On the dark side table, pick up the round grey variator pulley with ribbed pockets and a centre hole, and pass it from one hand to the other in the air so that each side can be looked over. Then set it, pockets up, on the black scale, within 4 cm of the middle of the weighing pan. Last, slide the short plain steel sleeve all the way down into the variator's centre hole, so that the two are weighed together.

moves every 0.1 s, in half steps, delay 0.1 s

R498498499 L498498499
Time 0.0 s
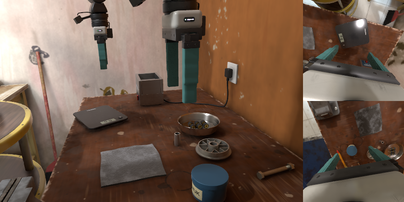C518 R511530360500600500484500599110e429431345 L448534480500600500484500599110e382417449

R501504504500498500500
R507510513501494498500
R520524528501486498500
R531536542501478498500
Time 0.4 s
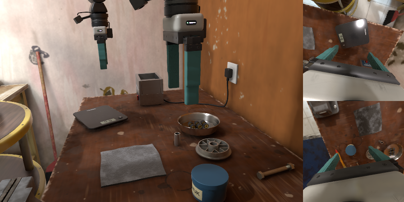C518 R513532362501600500481500598110e430432345 L448534480500600500484500599110e382417449

R539550556503470495500
R548558566504466493500
R551564572504464493500
R551566570504462493500
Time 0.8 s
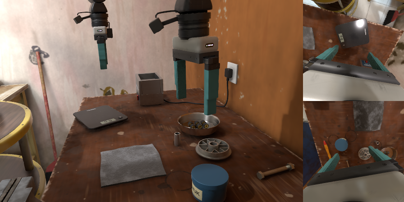C518 R523544375504600503459499591110e439442350 L448534480500600500484500599110e382417449

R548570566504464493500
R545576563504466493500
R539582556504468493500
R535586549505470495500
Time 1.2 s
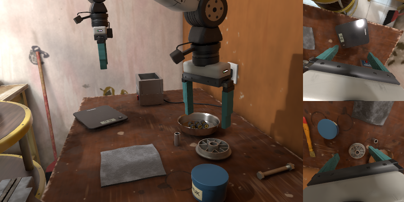C518 R533560390506600507436499576110e450458356 L448534481500600500484500599110e381417449

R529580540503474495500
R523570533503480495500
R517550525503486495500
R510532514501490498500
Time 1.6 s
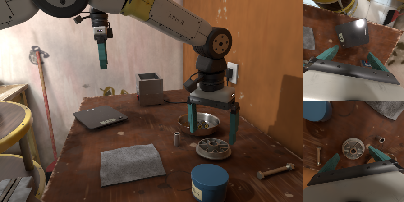C518 R540577399507599510423499564110e457476361 L448534481500600500484500599110e381417449

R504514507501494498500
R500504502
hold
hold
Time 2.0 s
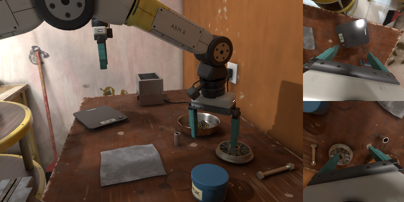C518 R541580400508599511421500561110e458481362 L448534481500600500484500599110e381417449

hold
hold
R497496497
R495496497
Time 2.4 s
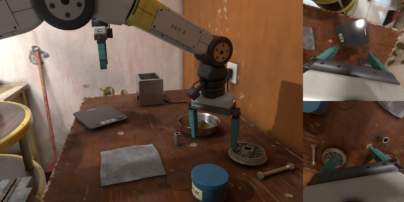C518 R541580400508599511421500561110e458481362 L448534481500600500484500599110e381417449

hold
hold
R500498498
R509498494501504498500
R520496489505510495500
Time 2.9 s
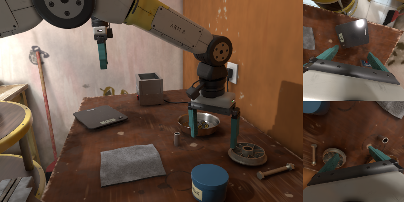C518 R541580400508599511421500561110e458481362 L448534481500600500484500599110e381417449

R539496482508520492500
R556494475511526487500
R565496471513530484500
R565494473513530484500
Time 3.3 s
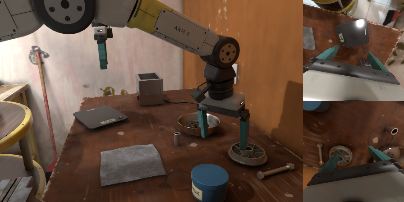C518 R549579397516598515430501571110e459483360 L448534481500600500484500599110e381417449

R556502477511526487500
R543512481510520489500
R524522488507512494500
R509526496
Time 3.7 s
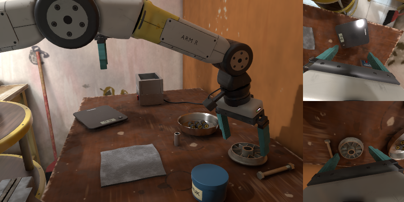C518 R562580392528594518445500583110e461490357 L448534481500600500484500599110e381417449

R500522498501502498500
R498512499
hold
hold
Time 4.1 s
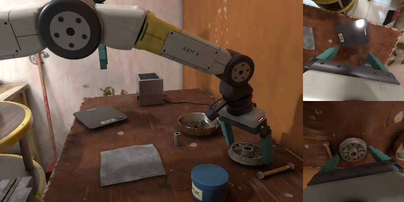C518 R564585391530593519447500585110e461494357 L448534480500600500484500599110e381417449

R496498499500500500460
R496498499500500500460
R496498499500500500460
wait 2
R497498497500500500460
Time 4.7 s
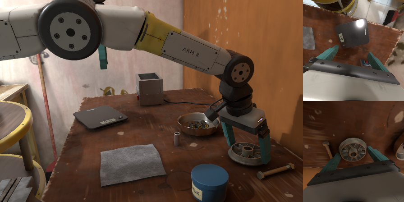C518 R563585392530593519447500585091e461494357 L448534480500600500484500599110e381417449

R497496497500500500490 L500498498
R498490499500500500490 L504496493500496500500
R496480499500500500490 L511494485500490502500
R490464502502502500500 L520490474501482504500
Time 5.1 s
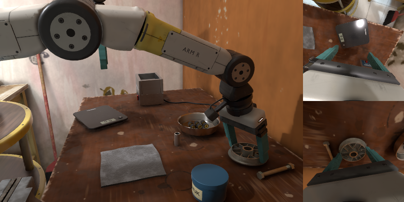C518 R564585391530594519447500585089e461494357 L449534480500600500483500599110e382417449

R483452506507504502500 L530486463501476506500
R466444513512508505500 L538484453501470506500
R453444518517514508500 L542482448502464508500
R440444526523518511500 L544480445502462508500
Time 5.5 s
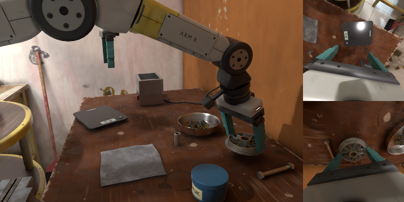C518 R560576393529593522450495587089e460483355 L456532473496600500466498594110e387418447

R431452530528520513500 L546480447502464508500
R428454533529520515500 L546480447502464508500
R426458535529520515500 L546482445502462508500
R425462536530522513500 L546482445502462508500
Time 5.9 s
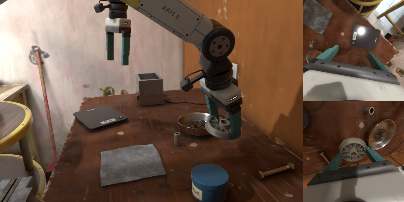C518 R546566400525590536465474590089e454465347 L466527461489599500441494581110e396421443

R425468536530522513500 L546482445501464506500
R423470536529520515500 L546484445501464506500
R423472536529520515500 L546488447502462508500
R423474536528522513500 L546494445502462508500
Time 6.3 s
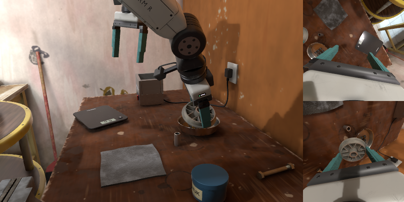C518 R530559408523583551484452586089e448454338 L477524449484599498421489561110e406425438

R423474536530522513500 L546500445502464508500
R423472536530520513500 L546506445501464506500
R425472536529520515500 L546510445501464506500
R425474536529520515500 L544510447501466506500
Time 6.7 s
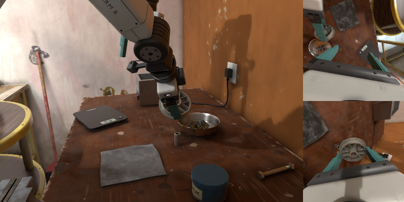C518 R513554416525573564503433574089e444449326 L487524437479598494408482536110e417432432

R428476533528518513500 L540510453501468506500
R439478528523516511500 L528508466501476504500
R452482523518512508500 L519506477499484502500
R467486515514508505500 L509502487499490502500
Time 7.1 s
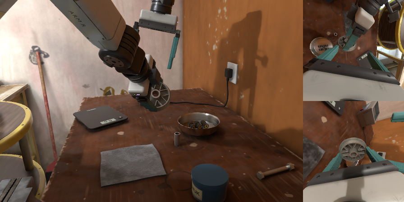C518 R498549423529562573520421559089e444455310 L496526427476597490404477513110e426441427

R481492507507504502500 L503500495
R491496504
R497496503502500500500
hold
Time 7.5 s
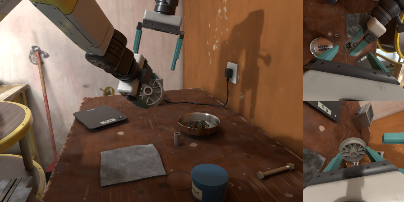C518 R494547425530558575525419553089e444460305 L498526425475596488403476509110e428443427

R498498499
hold
hold
R499498502 L494498501
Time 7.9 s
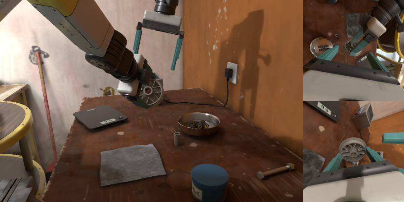C518 R494547425530558576524418552089e444461304 L498526425475596488403476509110e428443427

hold
hold
R498498500
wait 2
L494510500
L489526497
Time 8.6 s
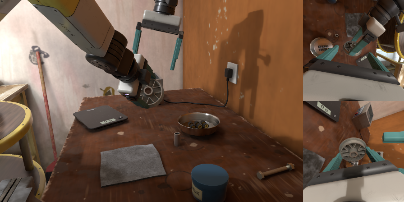C518 R494547425530558576524418552089e445461305 L498526425475596488403476509110e428443427

L484550494
L482566492
L482568492
L484560494
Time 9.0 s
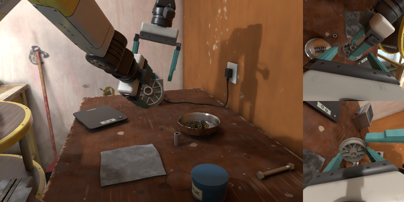C518 R494547425530558576524418552089e444461305 L495537424475596488403476509110e428443426

L486544495
L491528496
L493514498
L496504499
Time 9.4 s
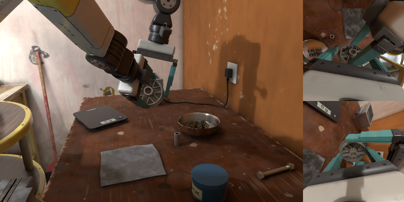C518 R494547425530558576524418552089e444461305 L493547423475596488403476509110e429444426

L498500500
L498498500498500500460
L498498500498500500460
L498498500500500500460
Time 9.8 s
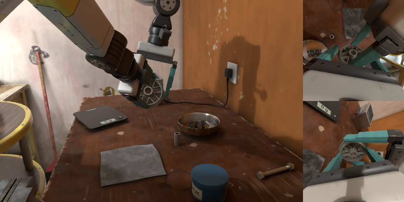C518 R494547425530558576524418552089e444461305 L492548423475596488403476509110e429444426

hold
L498498500500500498460
L496498501500500500490
R498500500500500500516 L496498501500500500490
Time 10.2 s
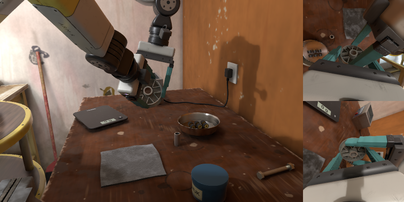C518 R494547425530558576524418552089e444461305 L493548423475596488403476509088e429444426

L496500501500500500490
hold
hold
hold
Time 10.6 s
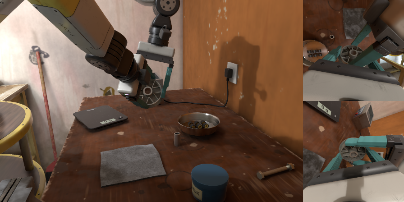C518 R494547425530558576524418553089e445461305 L492548423475596488403476509089e429444426

hold
R498498499
R498494492
R498488484 L499498504
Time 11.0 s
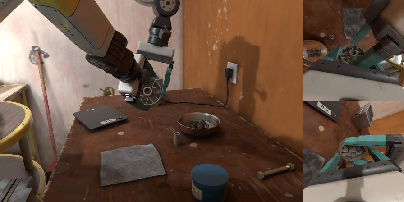C518 R494547425530558576524418552105e444461305 L492548423475596488403476510089e429444426

R499476465 L497504511
R502466450500502502500 L495510520
R504466443501504506500 L487514530495496497500
R507474449502506510460 L477516539492490494500
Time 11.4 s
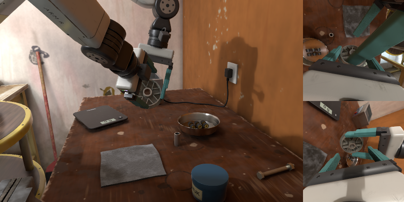C518 R495542417530558576526419552105e439456300 L492550426475596487403476509089e430445428

R513490464502510516460 L464514544487484489500
R518506481504514522460 L456512544482480488500
R520518497503518528500 L448508546478476487500
R522528505504520530460 L445508543478476485500
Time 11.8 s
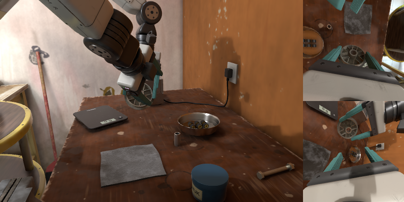C518 R498541409529560574542422547073e434449300 L484554436486595474401485499089e423440438

R523530509504522530477 L443506543478474485500
R522532507504522532500 L443506543476474486500
R523530509506520531500 L443506545476474486500
R523530509505520530500 L443506545478474485500
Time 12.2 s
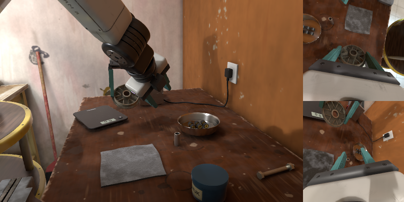C518 R504548411525564572566434536044e439448311 L472556445504590456402495481089e410434452

R522530507504522530500 L445504545478476485500
R520530505504522532500 L445504545475476484500
R518532506504520532500 L443504545475474484500
R518536506504520530500 L443504545476474486500
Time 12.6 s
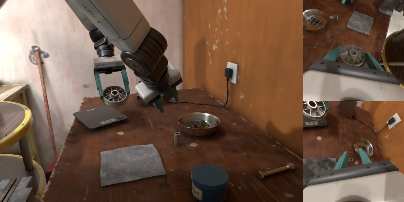C518 R509555413520567571585452522042e443450321 L460558455524579443407502462089e398433467

R514538505504522530500 L443506545476476486500
R511540503504522532500 L446508547478476485500
R511542503506522531500 L447516544478474485500
R511542501505520530500 L449528542476474486500e453554576
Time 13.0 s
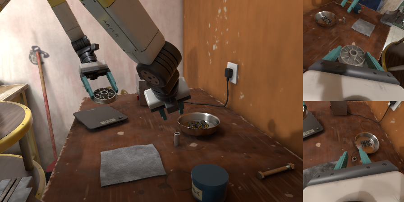C518 R512564414515569570596473506042e448454330 L448560466545564437417504445089e387437480

R509540502503520528500 L453542541476476486500e456570579
R507536502503518526500 L458548538480478485500
R504528501504514522500 L466544527484482487500
R504520499503510514500 L476536519488486493500
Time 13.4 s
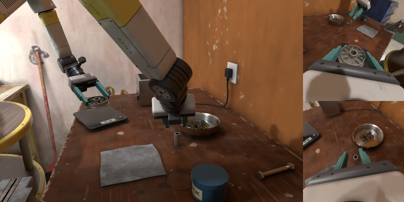C518 R514573415510570571599494492042e453461336 L439569475562547438429502430089e377451496

R502510500502506508500 L484522510493492496500
L491508504
L496500501498498500500
hold
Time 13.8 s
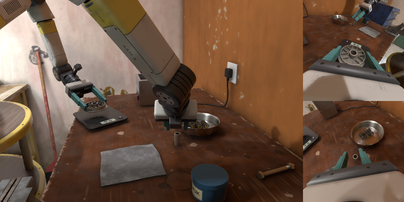C518 R515575416509570571599500488042e454464338 L436574477567543439432500426089e373460503

L500498498500500500500
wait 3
R499498496 L499496496
L501496496
R499498496
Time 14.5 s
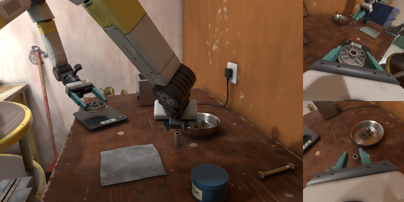C518 R515575415509570571599500488042e454464337 L436574477567543439433500426089e373460503

hold
hold
R500502498 L497502497
R501508498 L497510497
R501516498 L498516499
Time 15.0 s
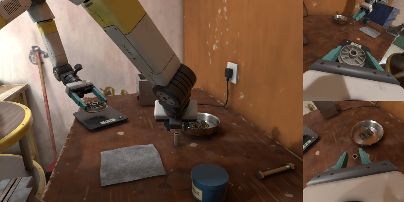C518 R515575415509570571599500488042e454464337 L436574477567543439433500426089e373460503

R499518496 L498520499
R499514496 L498516499
R500510498 L498508499
L498502499
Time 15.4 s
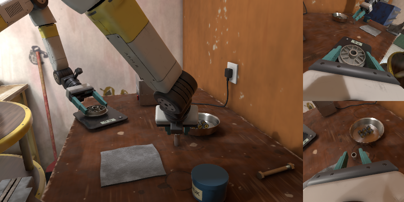C518 R516579415509570571599500488042e455467337 L436579477567542439433500426089e374464505

hold
R498498499500500500460 L500498498500500498521
R498498499500500500460
R498498499500500500460 L500498498500500500500
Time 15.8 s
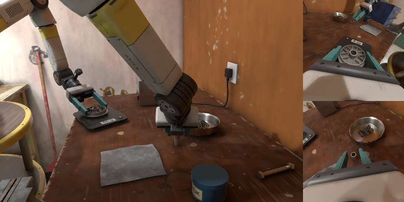C518 R516580415509570571599500488042e456468337 L436579477567542439433500426089e374465505

hold
R498500499500500500477
hold
R498498499 L498498499
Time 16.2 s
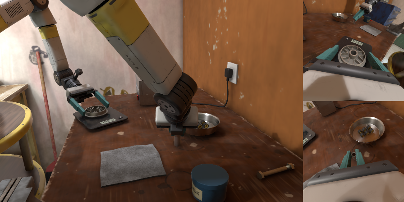C518 R516579415509570571599500488018e456468337 L436579477567542439433500426110e374465505

R498490499 L498490499
R498478499 L496478499
R492460502 L489466507
R485446508502496500500 L481458521
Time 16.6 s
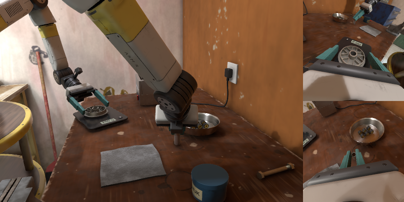C518 R515578415509570571599500488018e455466337 L436577477567542439433500426110e374463504

R471436522502492500500 L467456539
R453438535500488500500 L454458555
R436450549500486500500 L445464566
R424464559500484500500 L442472571
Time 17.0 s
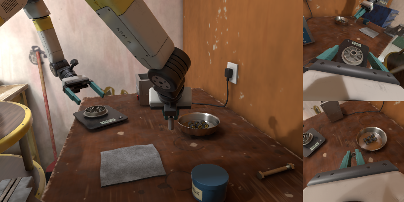C518 R509565420505570571600500493018e450456340 L429568485567542439433500426110e369456501

R415480565500482500500 L449480560
R410490568500482500500 L461484543
R410494568500482502500 L477490522
R410494568500480502500 L490494509
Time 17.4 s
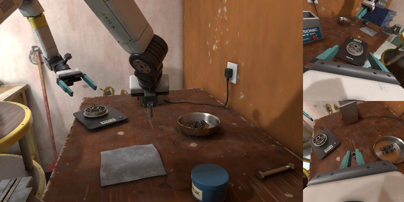C518 R492560434496570571600500506018e446450345 L419563498567542439433500426110e364456502

R410496568500480500500
R410496568502482500500
R410496568502484500500
R410496568500482500500
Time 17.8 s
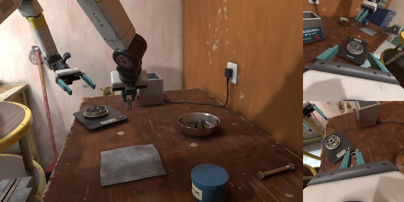C518 R472560450486570570598500520018e444448353 L417563500567542439433500426110e363456502

R410496568500482500500 L498498499
R410496568500482500500
R412500566500482500500
R415508563500484500500
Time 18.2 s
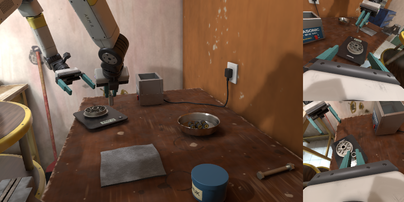C518 R452559465476570568594500533018e441448364 L417563500567542439433500426110e363456502

R427516554502486500500
R442522542502488500500
R461522526500492500500
R479520514500496500500
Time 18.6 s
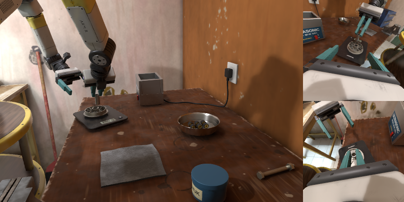C518 R437563478469570565590500543018e440452375 L417563500567542439433500426110e363456502

R491514504
R498506499
hold
hold
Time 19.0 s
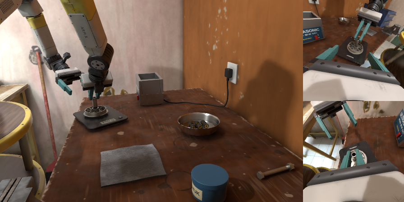C518 R434566480468570564589500545018e441455377 L417563500567542439433500426110e363456502

R498500499
hold
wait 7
R499498496
hold
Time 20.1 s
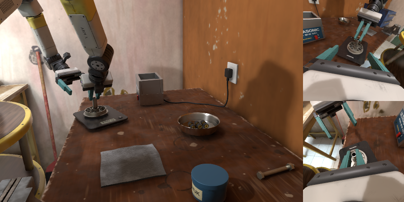C518 R434567480468570564589500545018e441455377 L417563500567542439433500426110e363456502

R499500496
R499502496
R499504496
R498506499
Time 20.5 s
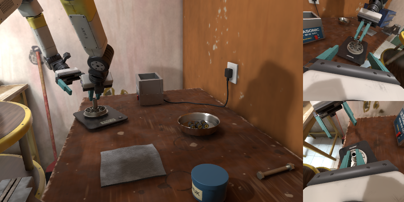C518 R434567480468570564589500545018e441455377 L417563500567542439433500426110e363456502

hold
hold
hold
R500498498
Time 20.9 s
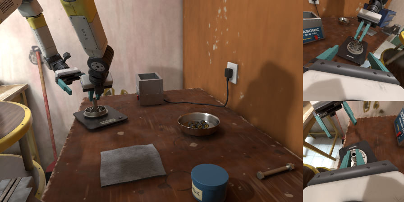C518 R434567480468570564589500545018e442456377 L417563500567542439433500426110e363456502

R497494497
R498492499
R498494499
hold
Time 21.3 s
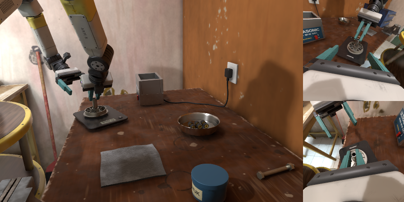C518 R434567480468570564589500545018e441455377 L417563500567542439433500426110e363456502

hold
hold
hold
hold
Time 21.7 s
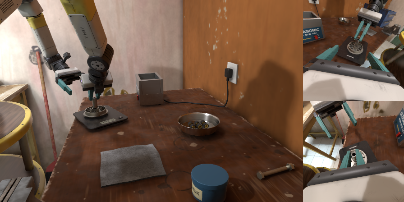C518 R434567480468570564589500545018e441455377 L417563500567542439433500426110e363456502

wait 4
R498498499
R498500499
R498502499
R500504498
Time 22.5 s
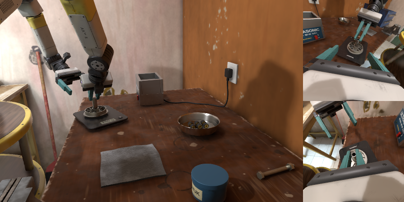C518 R434567480468570564589500545018e441455377 L417563500567542439433500426110e363456502

R500506498
hold
hold
hold
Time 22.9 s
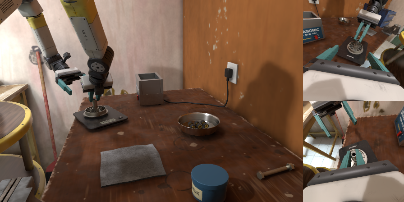C518 R434568480468570564589500545018e442456378 L417563500567542439433500426110e363456502

R498506499
R498514499
R500522498
R500526498
R498522499
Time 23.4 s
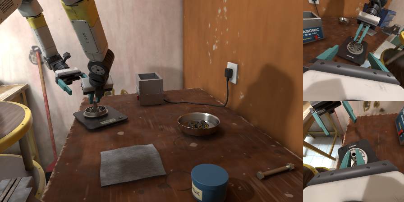C518 R434571480468570564589500545018e443458378 L417563500567542439433500426110e363456502

R497512497
R499504496
R500500498500500500522
hold
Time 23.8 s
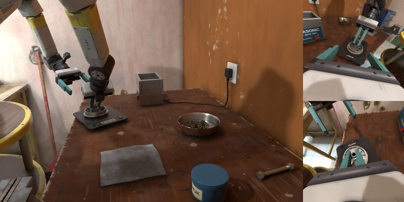C518 R434575480468570564589500545018e445462378 L417563500567542439433500426110e363456502

hold
hold
hold
hold
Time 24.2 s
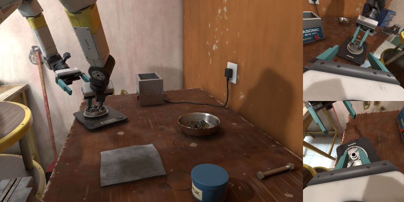C518 R434575480468570564589500545040e445462378 L417563500567542439433500426110e363456502

hold
hold
R499490496500500500540
R500478494500500500540
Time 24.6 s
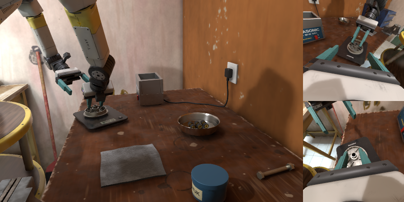C518 R434575480468570564589500545040e445462378 L417563500567542439433500426110e363456502

R501456489500500500540
R504436484500500500540
R509418477500500500540
R510408473500498500540
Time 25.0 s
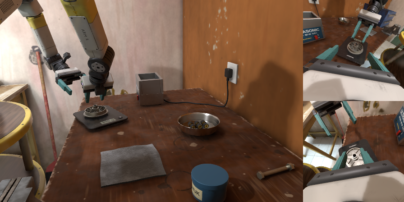C518 R435566478468570564589500545061e441454376 L417563500567542439433500426110e363456502

R510410475500498500530
R509424479
R506448484
R501470489
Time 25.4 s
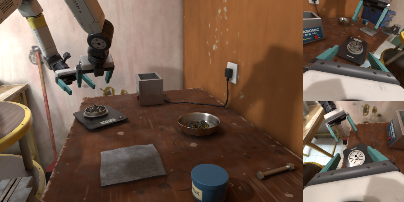C518 R437548473468570564589500545110e432440370 L417563500567542439433500426110e363456502

R500486494
hold
hold
hold
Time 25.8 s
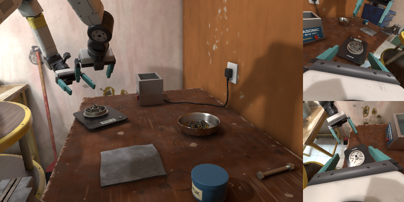C518 R438544472467570564589500545110e430438369 L417563500567542439433500426110e363456502

hold
hold
hold
hold
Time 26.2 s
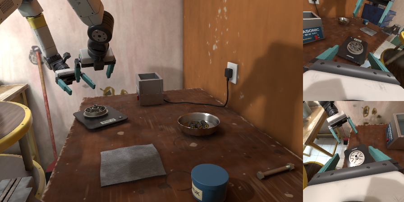C518 R438544472467570564589500545110e430438369 L417563500567542439433500426110e363456502

hold
hold
hold
hold
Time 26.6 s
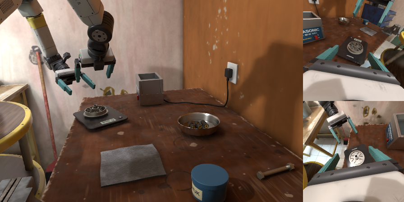C518 R438544472467570564589500545110e430438369 L417563500567542439433500426110e363456502

done
